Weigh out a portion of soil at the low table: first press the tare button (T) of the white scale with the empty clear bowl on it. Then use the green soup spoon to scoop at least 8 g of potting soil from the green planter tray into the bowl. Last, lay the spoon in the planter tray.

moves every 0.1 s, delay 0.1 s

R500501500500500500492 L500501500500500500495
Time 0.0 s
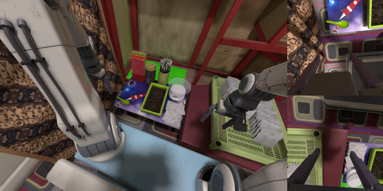C555 R577625296500600500407500537080e560505254 L448624342500600500593500463080e462506295

R499502502500502501500 L501503502500498500500
R498504504499506503489 L502505504499494499494
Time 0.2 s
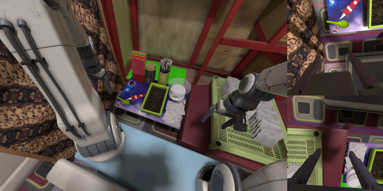C555 R577625296500600500407500537072e560505254 L448624342500600500593500463075e462506295

R495508508497512506500 L504510509498487498500
R492512513495519510492 L506514514496480496495
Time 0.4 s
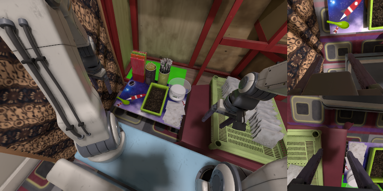C555 R577626297498600500409498541064e561505255 L448624343501600499594499466069e462507296

R489516517494525513500 L508519519495474496500
R487518522494528515492 L510522521494471495495
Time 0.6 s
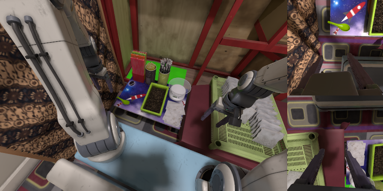C555 R575628299492600497415494552056e563506259 L450627345503600497598496479064e461508300

R487518524494530516500 L511525521494469496500
R487518527494530516491 L511526520493469496495
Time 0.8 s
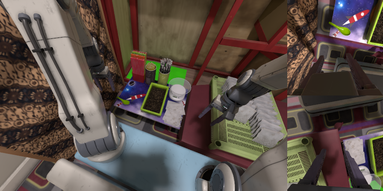C555 R573631303482598495426489566048e566509266 L451631349507600494600493497059e460511306

R488519530494530516500 L512527519493469497500
R488519532494529516492 L512529519492469497494
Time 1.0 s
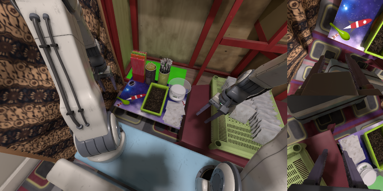C555 R570634308472596496441486579039e570512272 L453635353510599491598491517054e458514313

R489520534494529517500 L513530518492469497500
R491520535494529517492 L513531517491469497496
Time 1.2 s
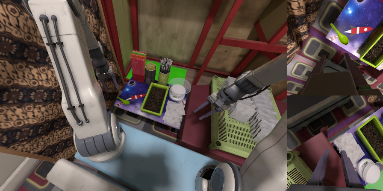C555 R568637314462592498457484589031e574516278 L456640356514598489593491535048e457518319

R493520537494530517500 L514532516491470498500
R495520539495530517491 L515533514490470499500
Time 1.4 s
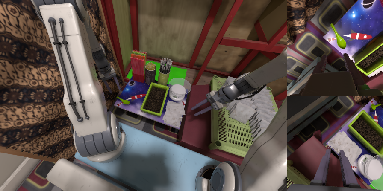C555 R567641320452588502475484596023e579521284 L458645359518597486585492553044e456523325

R498520540495530518500 L514535512491473499500
R501521541496529518494 L512537509492477499500
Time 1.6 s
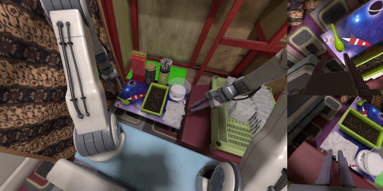C555 R566644327445583509495486599014e583527289 L461651361521596483574496567044e456528331

R504522541496529518500 L508539506495484499500
R507523542496529518494 L504541503497491500500
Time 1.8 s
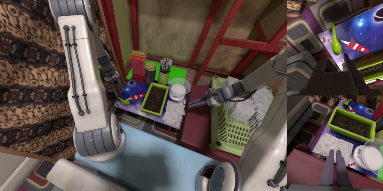C555 R566648334438577516513490599006e587533293 L463658363524595482564499577044e455534336

R510523542496529518500 L501537502
R512524541497529518500 L500529500
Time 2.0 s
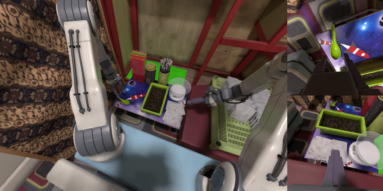C555 R567651341434570526531495595000e591540297 L463665363525595481560500580044e455539340

R510526537498525515500 L500517501
R505528532499520512500 L500509500
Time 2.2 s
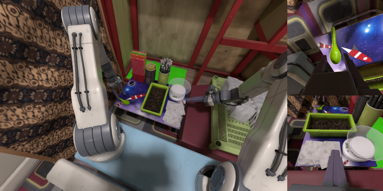C555 R569655349431563536547501588000e595548299 L463669363525595481560500580044e454544343

R497529526499514508500
R489529520
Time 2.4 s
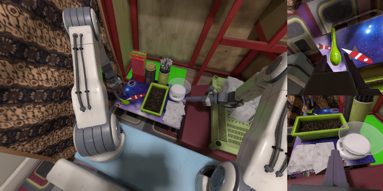C555 R570660354432559543557506582000e598555302 L463670363525595481560500580044e454545343

R486525514
R487519510
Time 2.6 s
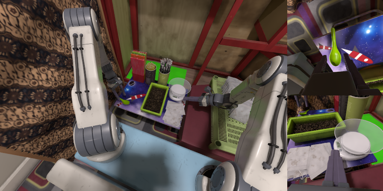C555 R568665357432557546560508580000e597560304 L463671363525595481560500580044e454545344

R492512506
hold
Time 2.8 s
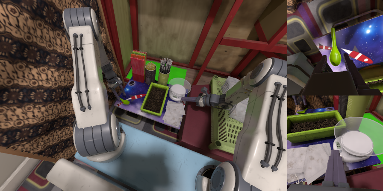C555 R566668359432558546560508580000e596564307 L463671363525595481560500580044e454545344

hold
hold
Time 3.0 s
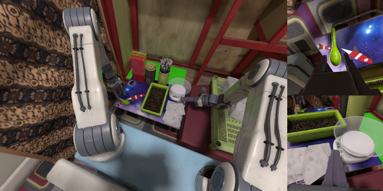C555 R565669360432558546560507579000e595565307 L463670363525595481560500580044e454545344

hold
hold
R500502500
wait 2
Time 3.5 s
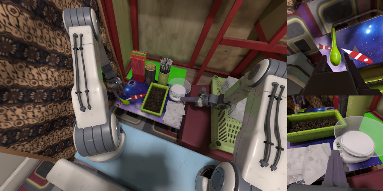C555 R565669360432558546560507579000e595565307 L463670363525595481560500580044e454545344

hold
R499502501
R497504503
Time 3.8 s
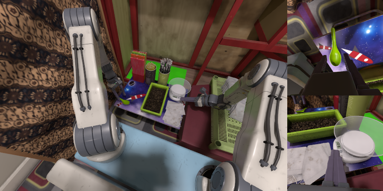C555 R565669360432558546560507579000e595565307 L463670363525595481560500580044e454545344

R495507506500499500500
R493509509
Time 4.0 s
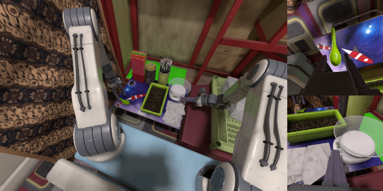C555 R565670360432558546560507580000e595566308 L463670363525595481560500580044e454545344

R493510510500499500500
R494510509500499500500
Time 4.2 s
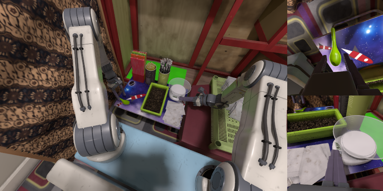C555 R564671362432558545560507580000e594567309 L463670363525595481560500580044e454545344

R496510506
R498508504
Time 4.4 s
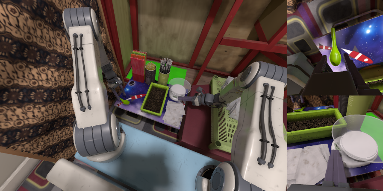C555 R563673363432558545559507580000e593569310 L463670363525595481560500580044e454545344

R499507502
R499506502 L500502500
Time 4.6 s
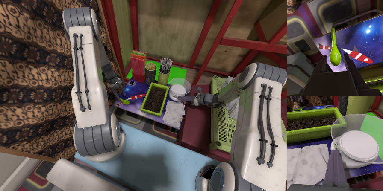C555 R562674364431557545559507581000e593571310 L463670363525595481560500580044e454545344

hold
hold
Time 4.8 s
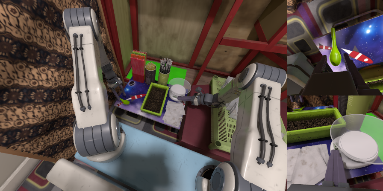C555 R562674364431557545559507581000e593571310 L463671363525595481560500580044e454545344

hold
hold
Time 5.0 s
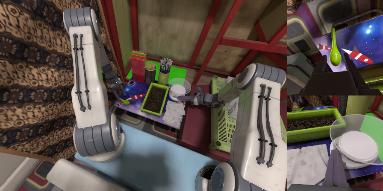C555 R562674365431557545559507581000e593571310 L463671363525595481560500580044e454545344

R500504498 L500504500
R501502496 L499509501
R504497492 L499517501
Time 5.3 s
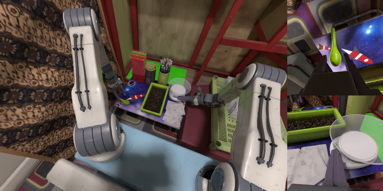C555 R562674365431557545559507581000e593571310 L463671363525595481560500580044e454545344

R508492487 L498523501500501500500
R515485481 L498525501
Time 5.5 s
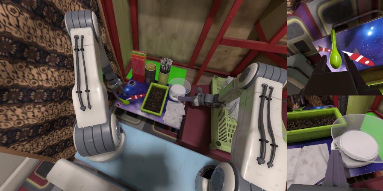C555 R563673363431557545559507580000e593570310 L463674364525595481560500580044e454547345

R521479477 L498523501
R529473475 L499517500
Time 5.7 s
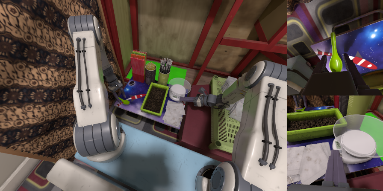C555 R566670359432558545559507580000e595567308 L463678364525595481561500579044e453551346

R534469475 L500511500500500500460
R538467476 L500506500500500500460
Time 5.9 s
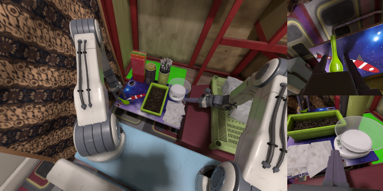C555 R571665355432558545559507580000e598563305 L462681364524595481561500579043e453554348

R537468478 L500503500500500500471
R530474482 L500502500
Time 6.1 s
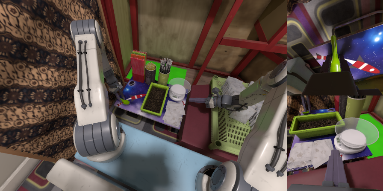C555 R578659351432558545559507580000e602558300 L462682364525595481561500579020e453555348

R521481487
R511490493
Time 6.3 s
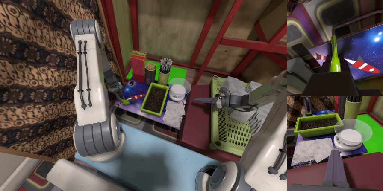C555 R583654348432558545559507580000e605554296 L462682364525595481561500579020e453555348

hold
hold
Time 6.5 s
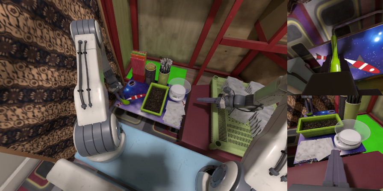C555 R585653347432558545559507580000e606552294 L463682364525595481561500579020e453555348

hold
L501495500500501500500
L503485500500502500500
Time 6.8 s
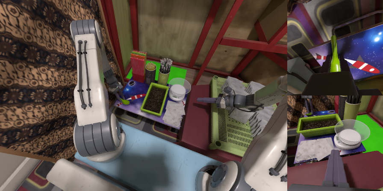C555 R585653347432558545559507580000e606552293 L463682364525595481561500579020e453555348

L505468501500504500500
L508456501500506500500
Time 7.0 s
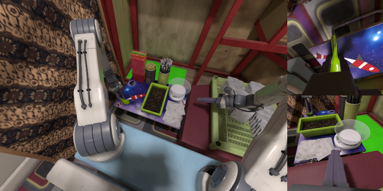C555 R585653347432558545559507580000e606552293 L463680364524595481562500579020e453553347

L515453502500508500500
L525458502500509500500
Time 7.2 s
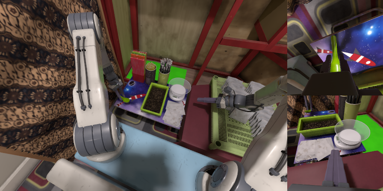C555 R585653347432558545559507580000e606552293 L464672364524595480564500577020e455547345

L538472504500510500500
L549485506499510500500
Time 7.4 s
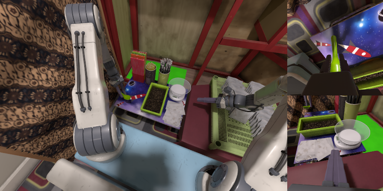C555 R585653347432558545559507580000e606552294 L468664365522595479568500573020e459541342

L557495508499510500500
L561499509500511500500
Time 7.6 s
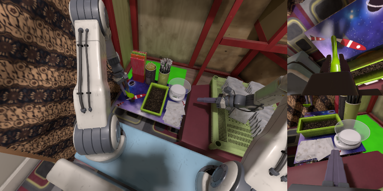C555 R585653347432558545559507580000e606552294 L476661365521595478572500569020e465539341

L562501509500511499500
L563501509500511499500
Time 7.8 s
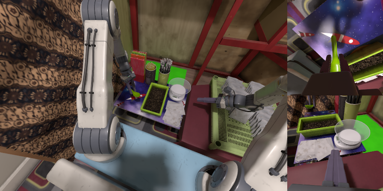C555 R585653347432558545559507580000e606552294 L486660367519595476577501564020e472539341

L562501509500511499500
L561502509501510499500
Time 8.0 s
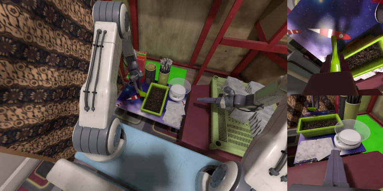C555 R585653347432558545559507580000e606552293 L497660368518595475581501559020e479541342

L553508508500509499500
L543514506500507499500
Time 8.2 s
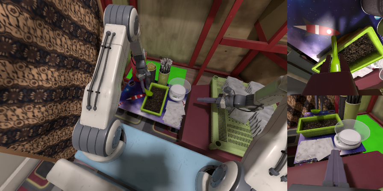C555 R585653347432558545559507580000e606552294 L508660370516595474585501553020e486544342

L527521504500505500500
L515524502
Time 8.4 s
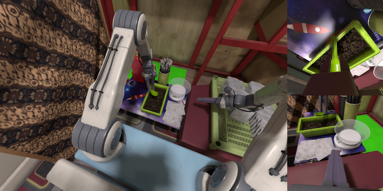C555 R585653347432558545559507580000e606552293 L516662371515595473587500549020e492547343

L505524501
L502522500
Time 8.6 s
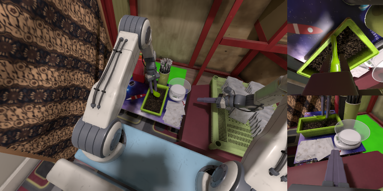C555 R585653347432558545559507580000e606552293 L520666372514595472588501547020e494551344

L500517500
L500512500
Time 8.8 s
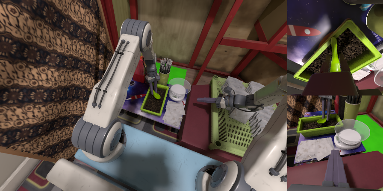C555 R585653347432558545559507580000e606552293 L520670372514595473588500547020e495554345

L500507500
hold
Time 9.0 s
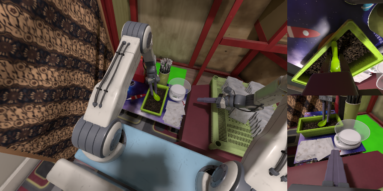C555 R585653347432558545559507580000e606552293 L520672372514595473588500547020e495556346

L500502500
hold
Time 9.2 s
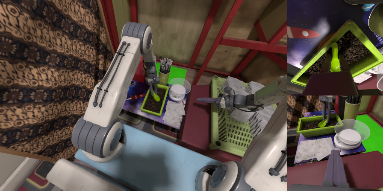C555 R585653347432558545559507580000e606552293 L520673372514595473588500547020e495556346

hold
hold
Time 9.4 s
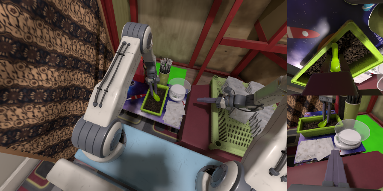C555 R585653347432558545559507580000e606552294 L520673372514595473588500547020e495556346

hold
hold
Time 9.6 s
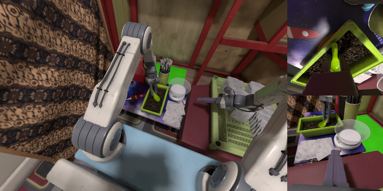C555 R585653347432558545559507580000e606552294 L520673372514595473588500547020e495556346

hold
hold
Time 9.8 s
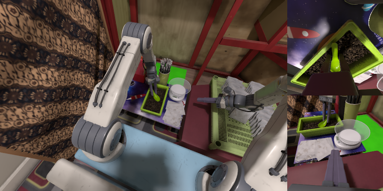C555 R585653347432558545559507580000e606552294 L520673372514595473588500547020e495556346

hold
hold
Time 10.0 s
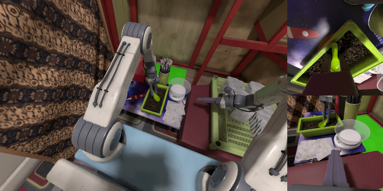C555 R585653347432558545559507580000e606552294 L520673372514595473588500547020e495556346

hold
hold
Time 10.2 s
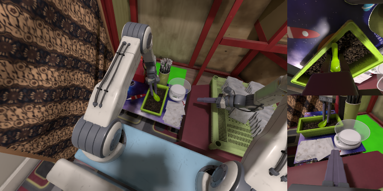C555 R585653347432558545559507580000e606552294 L520673372514595473588500547020e495556346

hold
hold
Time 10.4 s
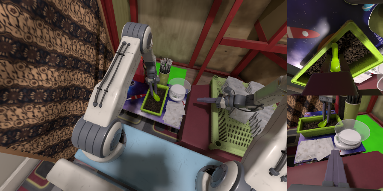C555 R585653347432558545559507580000e606552294 L520673372514595473588500547020e495556346

hold
hold
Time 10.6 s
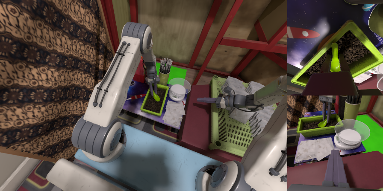C555 R585653347432558545559507580000e606552294 L520673372514595473588500547020e495556346

hold
hold
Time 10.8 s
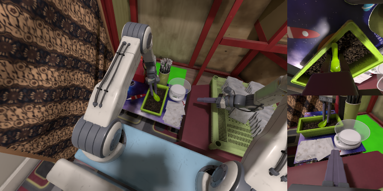C555 R585653347432558545559507580000e606552294 L520673372514595473588500547020e495556346

hold
hold
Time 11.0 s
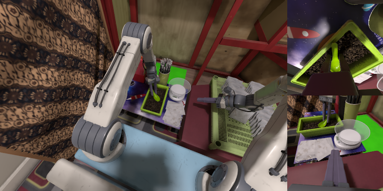C555 R585653347432558545559507580000e606552294 L520673372514595473588500547020e495556346

hold
hold
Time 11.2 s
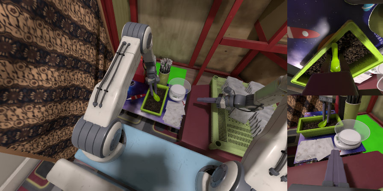C555 R585653347432558545559507580000e606552294 L520673372514595473588500547020e495556346

hold
hold
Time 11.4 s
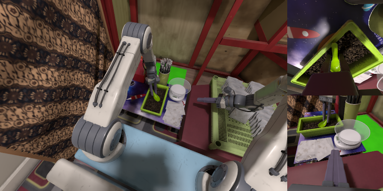C555 R585653347432558545559507580000e606552294 L520673372514595473588500547020e495556346

hold
hold
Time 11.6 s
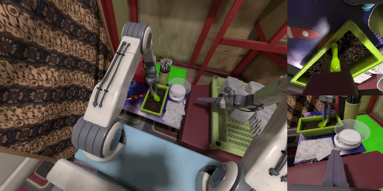C555 R585653347432558545559507580000e606552294 L520673372514595473588500547020e495556346

hold
hold
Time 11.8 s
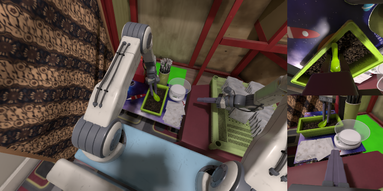C555 R585653347432558545559507580000e606552294 L520673372514595473588500547020e495556346

hold
hold
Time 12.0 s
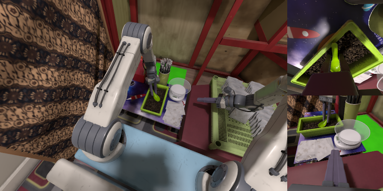C555 R585653347432558545559507580000e606552294 L520673372514595473588500547020e495556346

hold
hold
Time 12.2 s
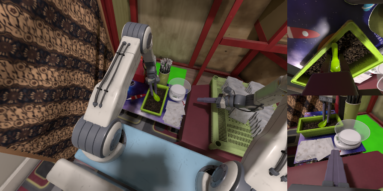C555 R585653347432558545559507580000e606552294 L520673372514595473588500547020e495556346

hold
hold
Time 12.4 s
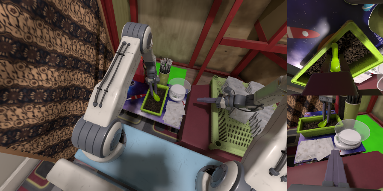C555 R585653347432558545559507580000e606552294 L520673372514595473588500547020e495556346

hold
hold
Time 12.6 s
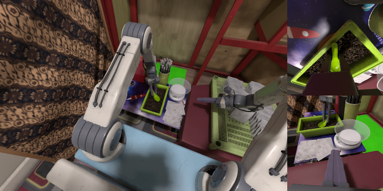C555 R585653347432558545559507580000e606552294 L520673372514595473588500547020e495556346

hold
hold
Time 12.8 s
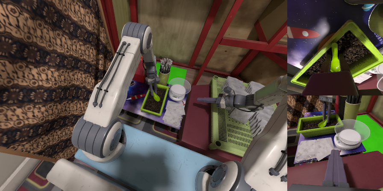C555 R585653347432558545559507580000e606552294 L520673372514595473588500547020e495556346

hold
hold
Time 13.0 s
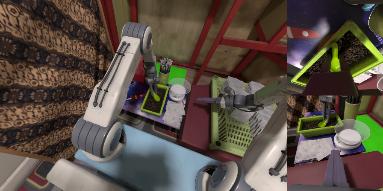C555 R585653347432558545559507580000e606552294 L520673372514595473588500547020e495556346

hold
hold
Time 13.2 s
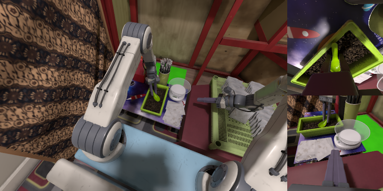C555 R585653347432558545559507580000e606552294 L520673372514595473588500547020e495556346

hold
hold
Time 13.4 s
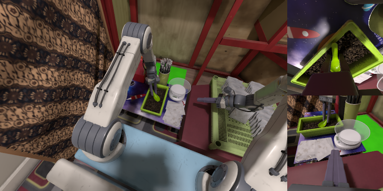C555 R585653347432558545559507580000e606552294 L520673372514595473588500547020e495556346

hold
hold
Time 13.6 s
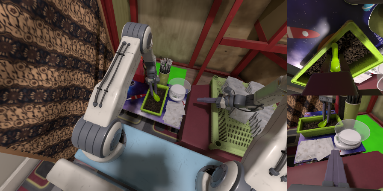C555 R585653347432558545559507580000e606552294 L520673372514595473588500547020e495556346

hold
hold
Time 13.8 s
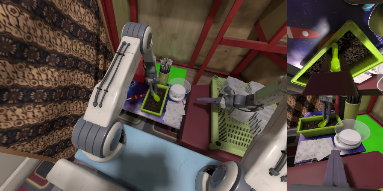C555 R585653347432558545559507580000e606552294 L520673372514595473588500547020e495556346

hold
hold
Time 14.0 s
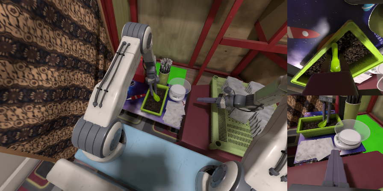C555 R585653347432558545559507580000e606552294 L520673372514595473588500547020e495556346

hold
hold
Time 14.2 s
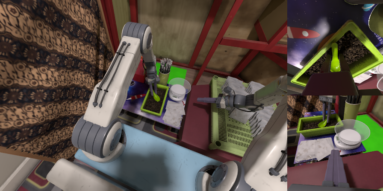C555 R585653347432558545559507580000e606552294 L520673372514595473588500547020e495556346

L501499501502502500500
L502497502505504501500
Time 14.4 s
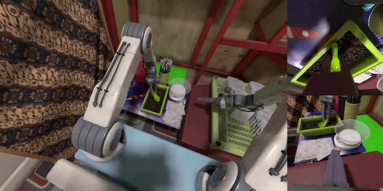C555 R585653347432558545559507580000e606552294 L520673372514595473588500547020e495556346

L504493502510507502500
L506490503513510504500
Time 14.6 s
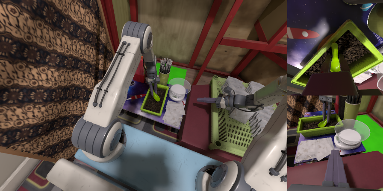C555 R585653347432558545559507580000e606552293 L520672372514596475589499545020e496555345

L507487503516512505500
L508486503517513505500
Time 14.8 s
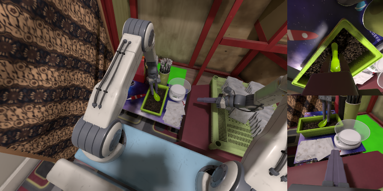C555 R585653347432558545559507580000e606552293 L521671372511598481591498540020e497551343

L508486502518513504500
L508487501517513503500
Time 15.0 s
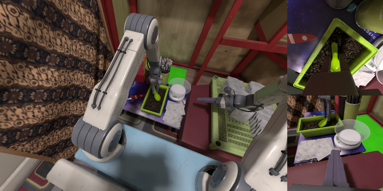C555 R585653347432558545559507580000e606552293 L522668373506599491594497533020e500547339

L508488501516514501500
L508489500515514499500
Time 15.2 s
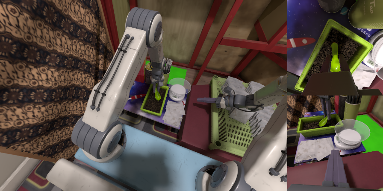C555 R585653347432558545559507580000e606552294 L524666373504600501597496525020e502543336

L508490500514515496500
L508491500513515494500
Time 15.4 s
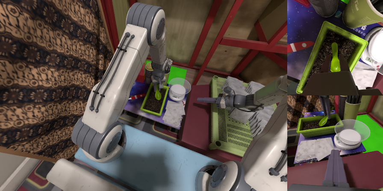C555 R585653347432558545559507580000e606552294 L525663373505599510599494516020e503539332

L506494501511512495500
L504497501509508497500
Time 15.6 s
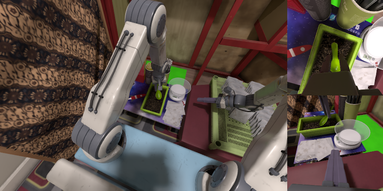C555 R585653347432558545559507580000e606552294 L527662373509598517599490506020e502537330

L502499502507506499500
L501499503506505499500
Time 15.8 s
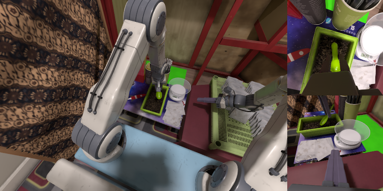C555 R585653347432558545559507580000e606552294 L527661374513597523599487500020e502535329

L503499502505504498500
L503500500
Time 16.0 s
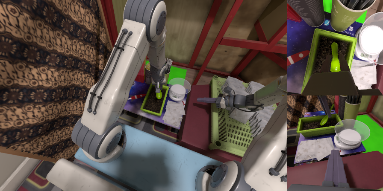C555 R585653347432558545559507580000e606552293 L528660374514596526599487496020e502535329

hold
hold
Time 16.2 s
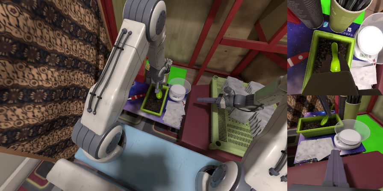C555 R585653347432558545559507580000e606552293 L528660374516595527599485494020e502535329

hold
hold
hold
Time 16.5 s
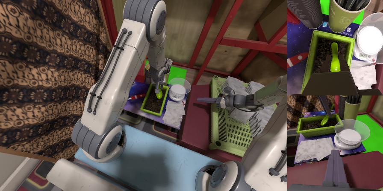C555 R585653347432558545559507580000e606552293 L528660374516595528599485494020e502535329

hold
L500502499
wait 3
L502501500501503500500
L503502501503505499500
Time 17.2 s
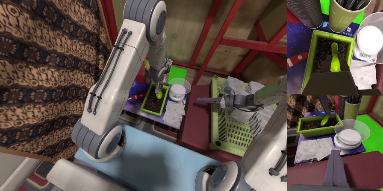C555 R585653347432558545559507580000e606552293 L528660374516595528599485493020e502535329

L506502503506509498500
L508503505509511497500
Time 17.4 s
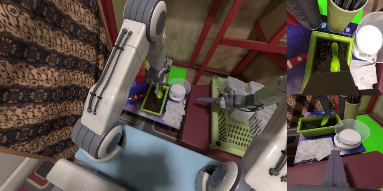C555 R585653347432558545559507580000e606552293 L529660374518594529598485489020e502535329

L510502506512514497500
L510502505514514497500
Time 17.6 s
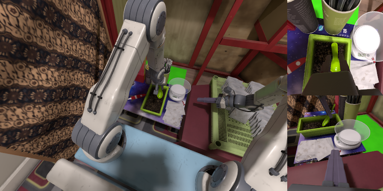C555 R585653347432558545559507580000e606552293 L531660375522592533597484482020e502535329

L510501504516514499500
L509501503518513500500
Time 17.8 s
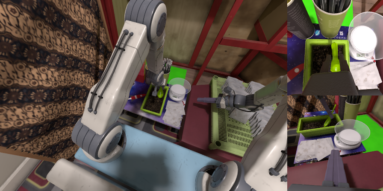C555 R585653347432558545559507580000e606552293 L532661376527588538595484472020e502536330

L509501503519513502500
L508502502519512503500
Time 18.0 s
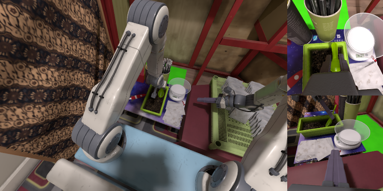C555 R585653347432558545559507580000e606552294 L534661377530584545592488462020e504537330

L506504499516510503500
L503506497513507502500
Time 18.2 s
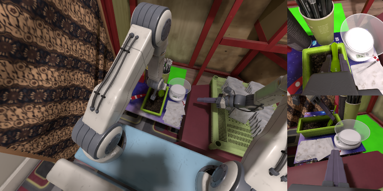C555 R585653347432558545559507580000e606552293 L536661377532579552589494455020e506539330

L499510492508505501500
L496511489
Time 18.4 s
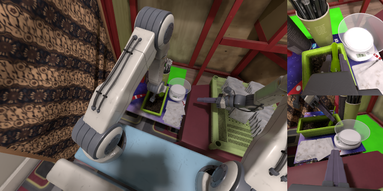C555 R585653347432558545559507580000e606552293 L536662376533575557587499451020e508542331

L492512485500501501500
L491511484498500502500
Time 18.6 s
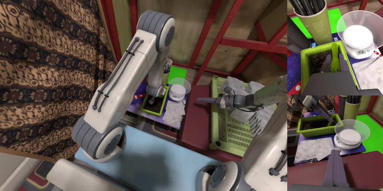C555 R585653347432558545559507580000e606552293 L535664374534574558586500449020e509544332

L490509483496500503500
L490507483495500503500
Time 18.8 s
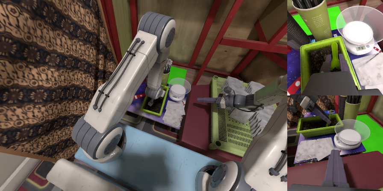C555 R585653347432558545559507580000e606552293 L534665371533575557586500449020e510545332

L489505482493500504500
L489505482493500504500
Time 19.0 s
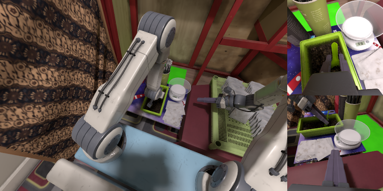C555 R585653347432558545559507580000e606552293 L532666368531578554586501449020e510544332

L489504481492500504500
L489505481493500504500
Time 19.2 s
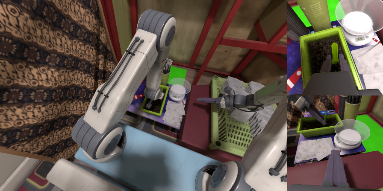C555 R585653347432558545559507580000e606552294 L530667365529581551586501449020e510543331

L490504483492500505500
L491505485490500505500
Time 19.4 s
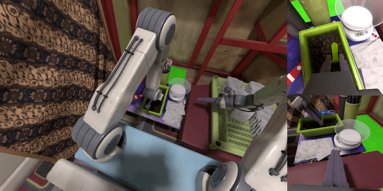C555 R585653347432558545559507580000e606552294 L528667362527584547586500449020e509542330

L494504490487500506500
L497503495485500508500
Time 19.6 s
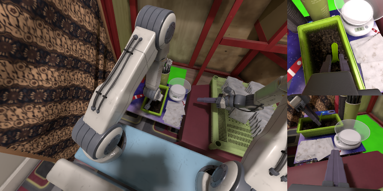C555 R585653347432558545559507580000e606552294 L526668359525587542586500449020e509541330

L498503498483500509500
L500502499482500510500
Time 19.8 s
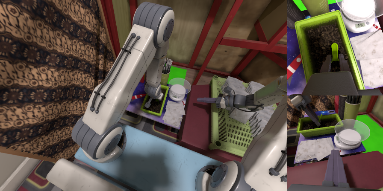C555 R585653347432558545559507580000e606552294 L526669359520592534586500449020e507539329

L500501500481500510500
L501498501482500510500
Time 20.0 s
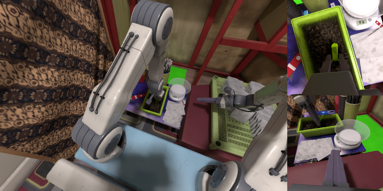C555 R585653347432558545559507580000e606552293 L526669359515596524586499449020e506537329

L501495502482500510500
L501493502482500511500
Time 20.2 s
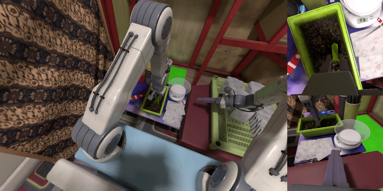C555 R585653347432558545559507580000e606552293 L526668359509599513586499449020e506537329

L501490502482500511500
L501486502484500511500
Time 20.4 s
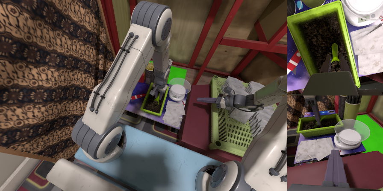C555 R585653347432558545559507580000e606552294 L526667359502600502586499450020e506538330

L501481502486500510500
L502478502488500509500
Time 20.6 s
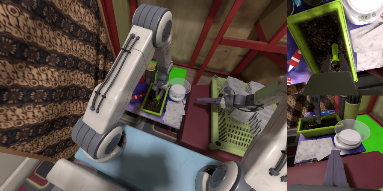C555 R585653347432558545559507580000e606552293 L527664360496600492586500450020e507540331

L502480502490500506500
L501485501493500504500
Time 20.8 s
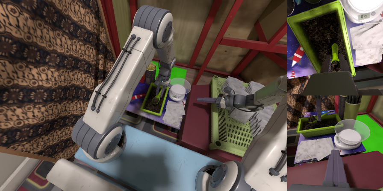C555 R585653347432558545559507580000e606552293 L527660360491598485586501450020e507541331

L500492500
L500497500
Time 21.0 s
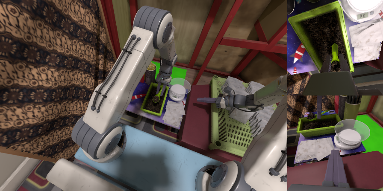C555 R585653347432558545559507580000e606552293 L527657360489598481586501450020e507541331

hold
hold
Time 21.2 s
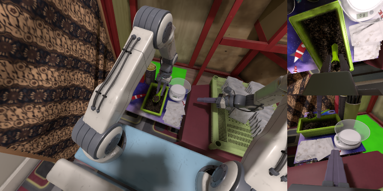C555 R585653347432558545559507580000e606552293 L527657360488597481586501450020e507541331

hold
hold
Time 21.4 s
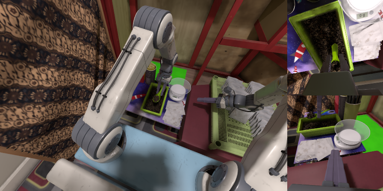C555 R585653347432558545559507580000e606552293 L527657360488597481586501450020e507541331

hold
L500501501
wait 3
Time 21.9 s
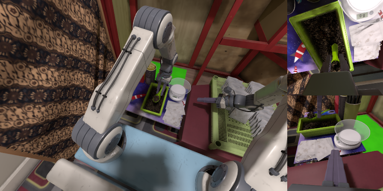C555 R585653347432558545559507580000e606552293 L527657361488597481586501450020e507541331

L506500502500502500500
L513499504500505500500
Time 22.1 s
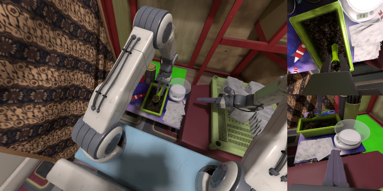C555 R585653347432558545559507580000e606552293 L527657361488597481586501450020e507541331

L525497507500509500500
L535496510500513500500
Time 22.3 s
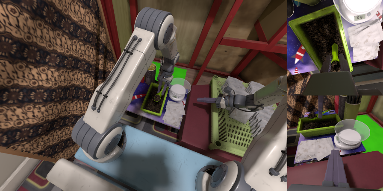C555 R585653347432558545559507580000e606552293 L530656361488597481585501447020e508542331

L543494512500515500500
L547494513500516500500
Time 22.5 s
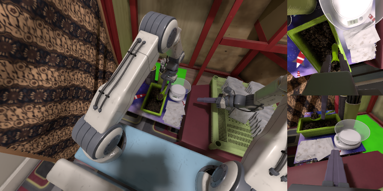C555 R585653347432558545559507580000e606552294 L536655363486597482580501440020e511544331

L547493515500517499500
L546494517501517498500
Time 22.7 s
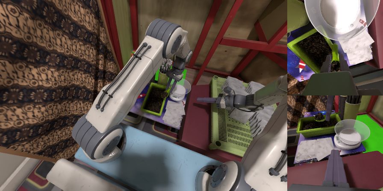C555 R585653347432558545559507580000e606552294 L545654366484597484574501432020e515549330

L544495521502517497500
L543497524503516496500
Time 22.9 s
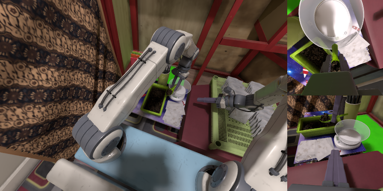C555 R585653347432558545559507580000e606552293 L553652369484598486566500425020e519554330

L540498527504515495500
L537498528505513494500
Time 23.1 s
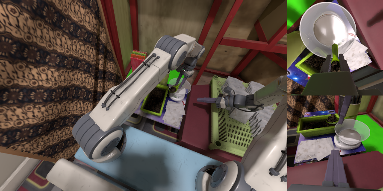C555 R585653347432558545559507580000e606552293 L560652373484598489558500419020e522560331

L530497526507509492500
L523497523508503489500
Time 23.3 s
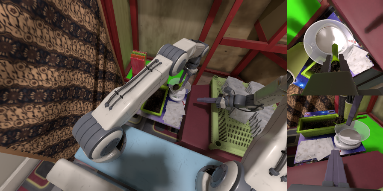C555 R585653347432558545559507580000e606552293 L566651378487599493552500414020e525568331

L516496519510497486500
L511496515511492485500
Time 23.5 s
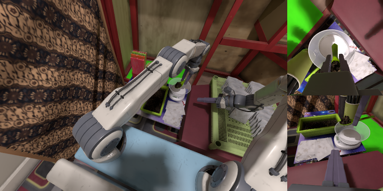C555 R585653347432558545559507580000e606552293 L570651381494600498551501414020e525570332

L507496512512490484500
L505496511512490484500
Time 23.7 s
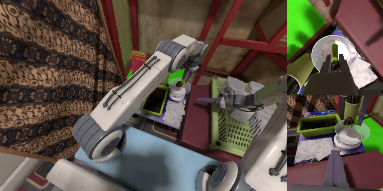C555 R585653347432558545559507580000e606552293 L572650384503600504555502417020e523564331

L504496510511490483500
L503496510511490483500
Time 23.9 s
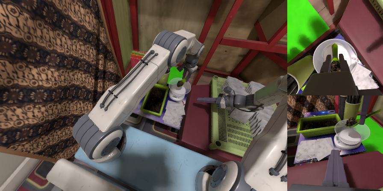C555 R585653347432558545559507580000e606552293 L573649386512598512560502420020e521556330

L501496508512491483500
L500496506513492483500
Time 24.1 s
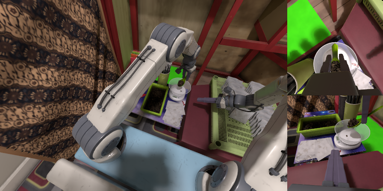C555 R585653347432558545559507580000e606552294 L573648388522596519565501424020e519551329

L498496502515493484500
L497496500517494486500
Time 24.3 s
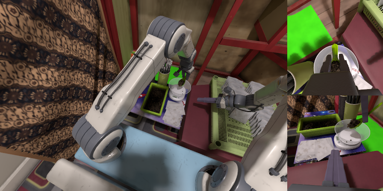C555 R585653347432558545559507580000e606552294 L573648388530591528569500427020e517546328

L496495497518494487500
L496495496518494487500
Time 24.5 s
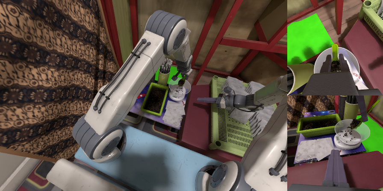C555 R585653347432558545559507580000e606552294 L573647388536585539571501430020e515542326

L495496496518494487500
L495498496519494487500
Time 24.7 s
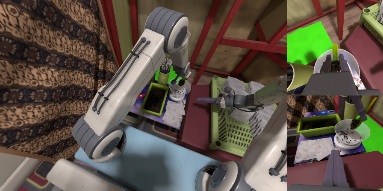C555 R585653347432558545559507580000e606552294 L572646387541577549574503433020e515540324

L495499495519494488500
L495499494519493488500
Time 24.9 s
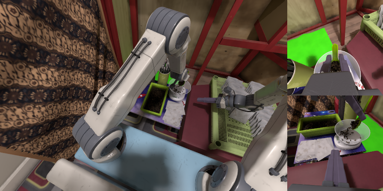C555 R585653347432558545559507580000e606552294 L571645387545568558577504436020e516540323

L495499495519493487500
L495500494519494487500
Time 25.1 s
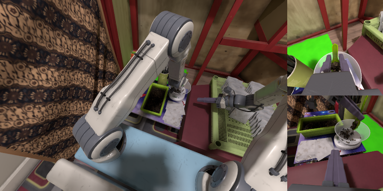C555 R585653347432558545559507580000e606552294 L570645386547557567580505440020e518542322

L494501494518495487500
L495502493518495486500
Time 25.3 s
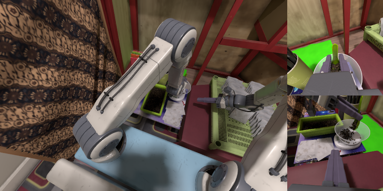C555 R585653347432558545559507580000e606552293 L569645385549546575582505443020e522546322

L495503493519494486500
L495504492519494486500
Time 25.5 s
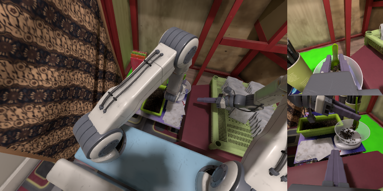C555 R585653347432558545559507580000e606552294 L568645383549533580584504446020e525551323

L495504493518495487500
L496504493517495488500
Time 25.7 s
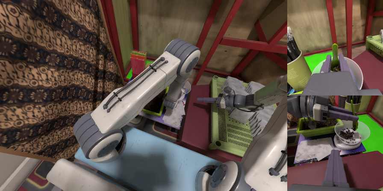C555 R585653347432558545559507580000e606552293 L567646382549520585586503450020e529559323

L497504495514496490500
L498504496510497493500
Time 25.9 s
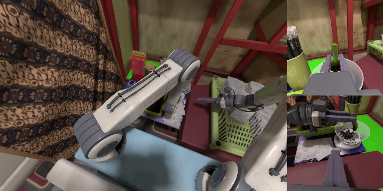C555 R585653347432558545559507580000e606552293 L567647381547508588588502453020e532567323

hold
hold
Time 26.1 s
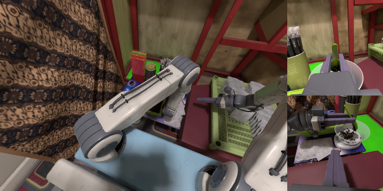C555 R585653347432558545559507580000e606552293 L566647380546501589589501454020e534573322

L500501499
hold
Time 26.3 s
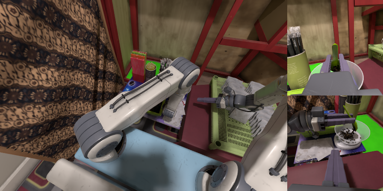C555 R585653347432558545559507580000e606552293 L566647380546500589589501454019e535575322

hold
hold
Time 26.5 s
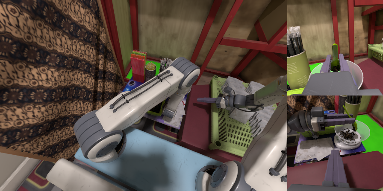C555 R585653347432558545559507580000e606552293 L566647380546500589589501454019e535575322

hold
hold
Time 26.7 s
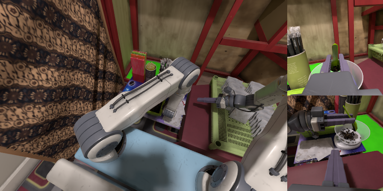C555 R585653347432558545559507580000e606552293 L566647380546500589589501454019e535575322

hold
L499498500498501501500
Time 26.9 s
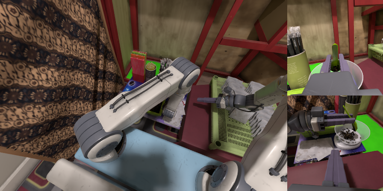C555 R585653347432558545559507580000e606552293 L566647380546500589589501454019e535575322

L498493499496503502500
L496486498492506505500
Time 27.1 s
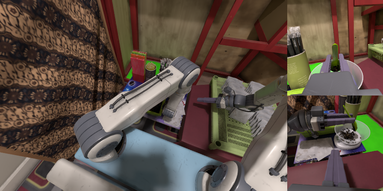C555 R585653347432558545559507580000e606552293 L566647380546502589589501454019e535574322

L493482497488507507500
L489481495484507509500
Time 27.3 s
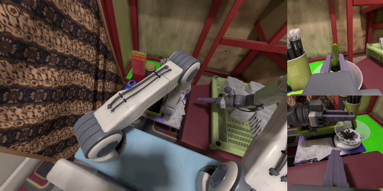C555 R585653347432558545559507580000e606552293 L565644380549508587587501450019e533569322

L485484493482506510500
L481490491481504511500
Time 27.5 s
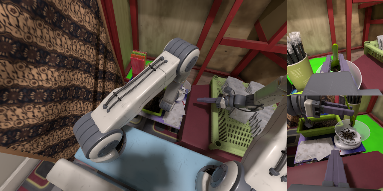C555 R585653347432558545559507580000e606552294 L563640379552519583585501447019e529559323

L477496491481502512500
L475501490481501512500
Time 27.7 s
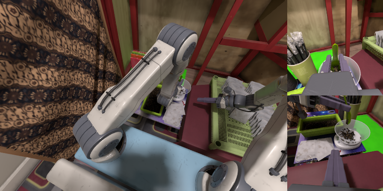C555 R585653347432558545559507580000e606552294 L560639377552532579583500445019e523548323

L474504489481500512500
L473505489481499512500
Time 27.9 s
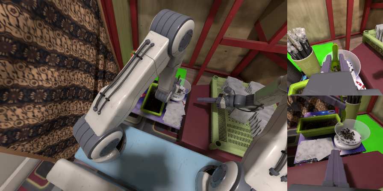C555 R585653347432558545559507580000e606552294 L556639375550544575583500444019e518540321

L473506489481499513500
L473507488481499513500
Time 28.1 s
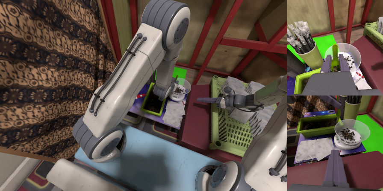C555 R585653347432558545559507580000e606552294 L551639373546556569583500445019e513534320

L473507488481500512500
L472508487480500512500
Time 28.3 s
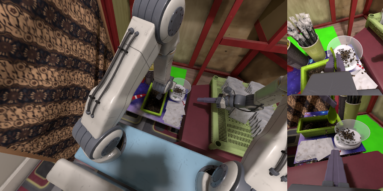C555 R585653347432558545559507580000e606552294 L546641371541567562584500445006e509529318

L472509488480500512500
L472510487480499512500
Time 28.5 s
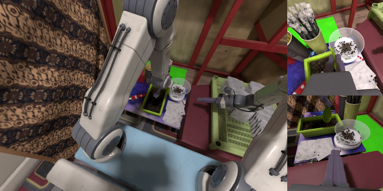C555 R585653347432558545559507580000e606552294 L541642369536576554584499445006e504525317

L471511487481499512500
L471511486481499512500
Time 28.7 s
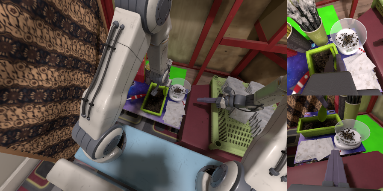C555 R585653347432558545559507580000e606552294 L536643367530584544584499446006e501523316

L471512485481499513500
L471513485481499513500
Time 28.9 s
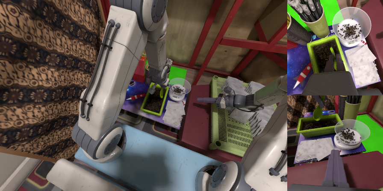C555 R585653347432558545559507580000e606552293 L531645365523591535584499446006e499522316

L472515486481499513500
L476519489480500512500
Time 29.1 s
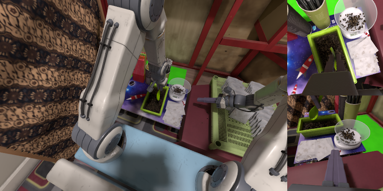C555 R585653347432558545559507580000e606552294 L526647362516596524585499447006e498522317

L483523492480500512500
L492528496481500512500
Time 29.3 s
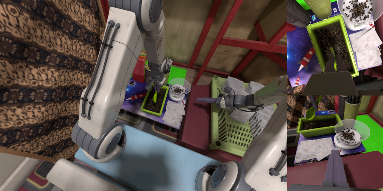C555 R585653347432558545559507580000e606552294 L522650360509599512585499447006e497524320

L498531500482500513500
L500534501482500513500
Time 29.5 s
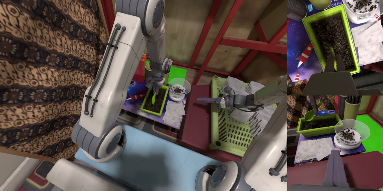C555 R585653347432558545559507580000e606552294 L521655360501600501585499447006e499529324

L501534501481500513500
L500533500483500511500
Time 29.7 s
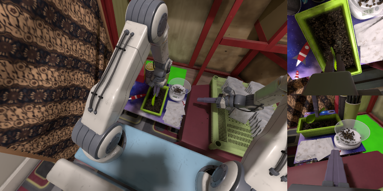C555 R585653347432558545559507580000e606552293 L521661360493599490585500447006e503536330

L500531500485500509500
L500527500489500507500
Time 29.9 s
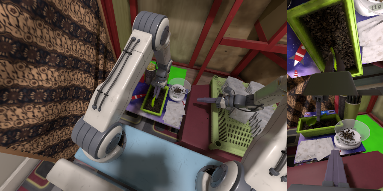C555 R585653347432558545559507580000e606551293 L521666360486597479585501447006e506545335

L500523500492500505500
L500516500495500503500
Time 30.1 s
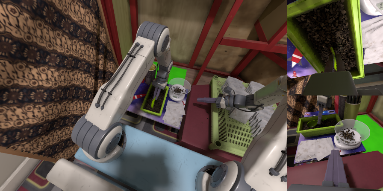C555 R585653347432558545559507580000e606552293 L521671360482594472585501447006e508553338

L500511500497500502532
L500507501
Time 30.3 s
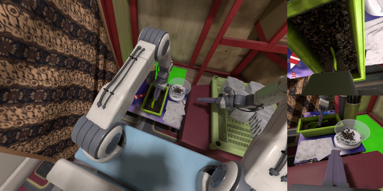C555 R585653347432558545559507580000e606552293 L521673360480593469585500447006e509558340

L499504500
hold
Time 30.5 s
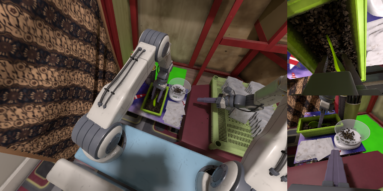C555 R585653347432558545559507580000e606552293 L521675360480593469585501447038e510560340

hold
hold
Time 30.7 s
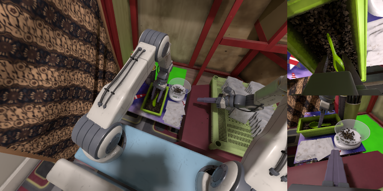C555 R585653347432558545559507580000e606552293 L521675360480593469585501447038e510560340

hold
hold
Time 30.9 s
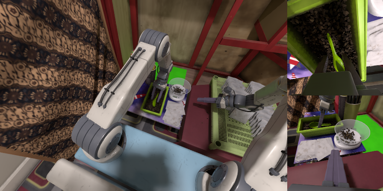C555 R585653347432558545559507580000e606552293 L521675360480593469585501447038e510560340

hold
L500496500
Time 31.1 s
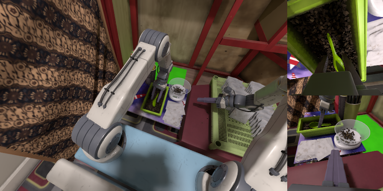C555 R585653347432558545559507580000e606552293 L521675360480593469585501447038e510559340

L500489500
L501477500
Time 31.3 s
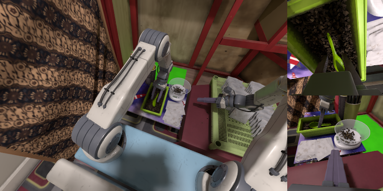C555 R585653347432558545559507580000e606552293 L521674360480593469585501447038e509559340

L501465500
L501452500
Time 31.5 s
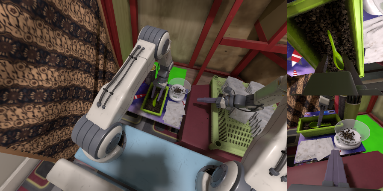C555 R585653347432558545559507580000e606552293 L521669360480593469585501447038e509557339

L500443500
L500438499
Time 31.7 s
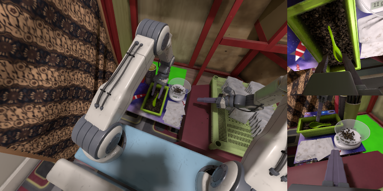C555 R585653347432558545559507580000e606552294 L521660360480593469585501447038e508551337

L500439499
L500451499
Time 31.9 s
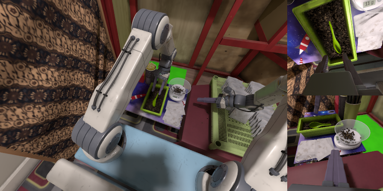C555 R585653347432558545559507580000e606552294 L521649360480593469585501447038e506544334

L500465500
L500482500
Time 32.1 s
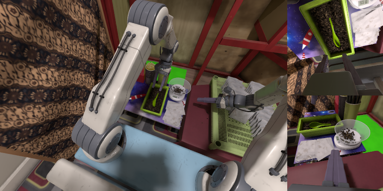C555 R585653347432558545559507580000e606552294 L521640360480593469585501447038e504538331

hold
hold
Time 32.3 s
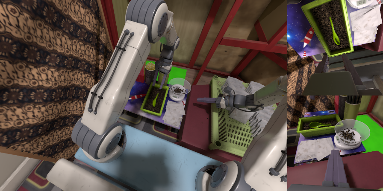C555 R585653347432558545559507580000e606552294 L521637360480593469585501447038e503536329

hold
hold
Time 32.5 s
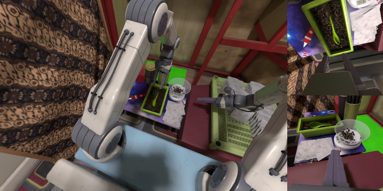C555 R585653347432558545559507580000e606552293 L521637360480593469585501447038e503536329

hold
hold
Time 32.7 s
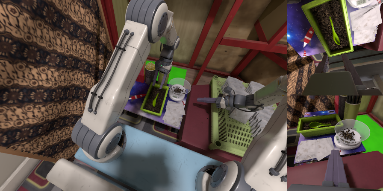C555 R585653347432558545559507580000e606552293 L521637360480593469585501447038e503536329

hold
hold
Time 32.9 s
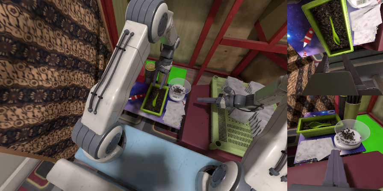C555 R585653347432558545559507580000e606552293 L521637360480593469585501447038e503536329

hold
hold
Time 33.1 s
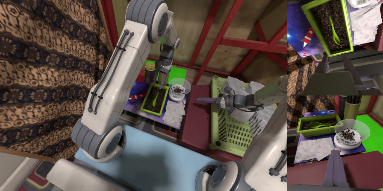C555 R585653347432558545559507580000e606552293 L521637360480593469585501447038e503536329

hold
hold
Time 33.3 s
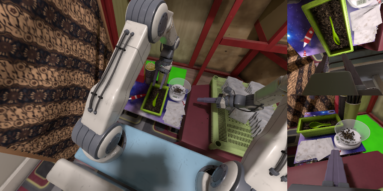C555 R585653347432558545559507580000e606552293 L521637360480593469585501447038e503536329

hold
hold
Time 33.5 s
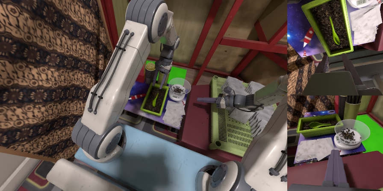C555 R585653347432558545559507580000e606552293 L521637360480593469585501447038e503536329

hold
hold
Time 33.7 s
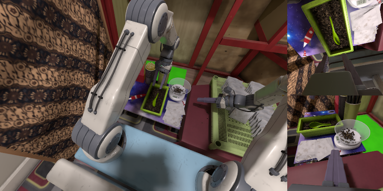C555 R585653347432558545559507580000e606552293 L521637360480593469585501447038e503536329

hold
hold
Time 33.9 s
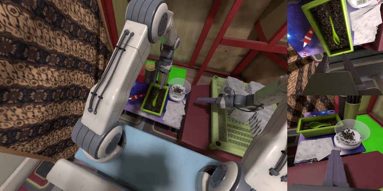C555 R585653347432558545559507580000e606552293 L521637360480593469585501447038e503536329

done
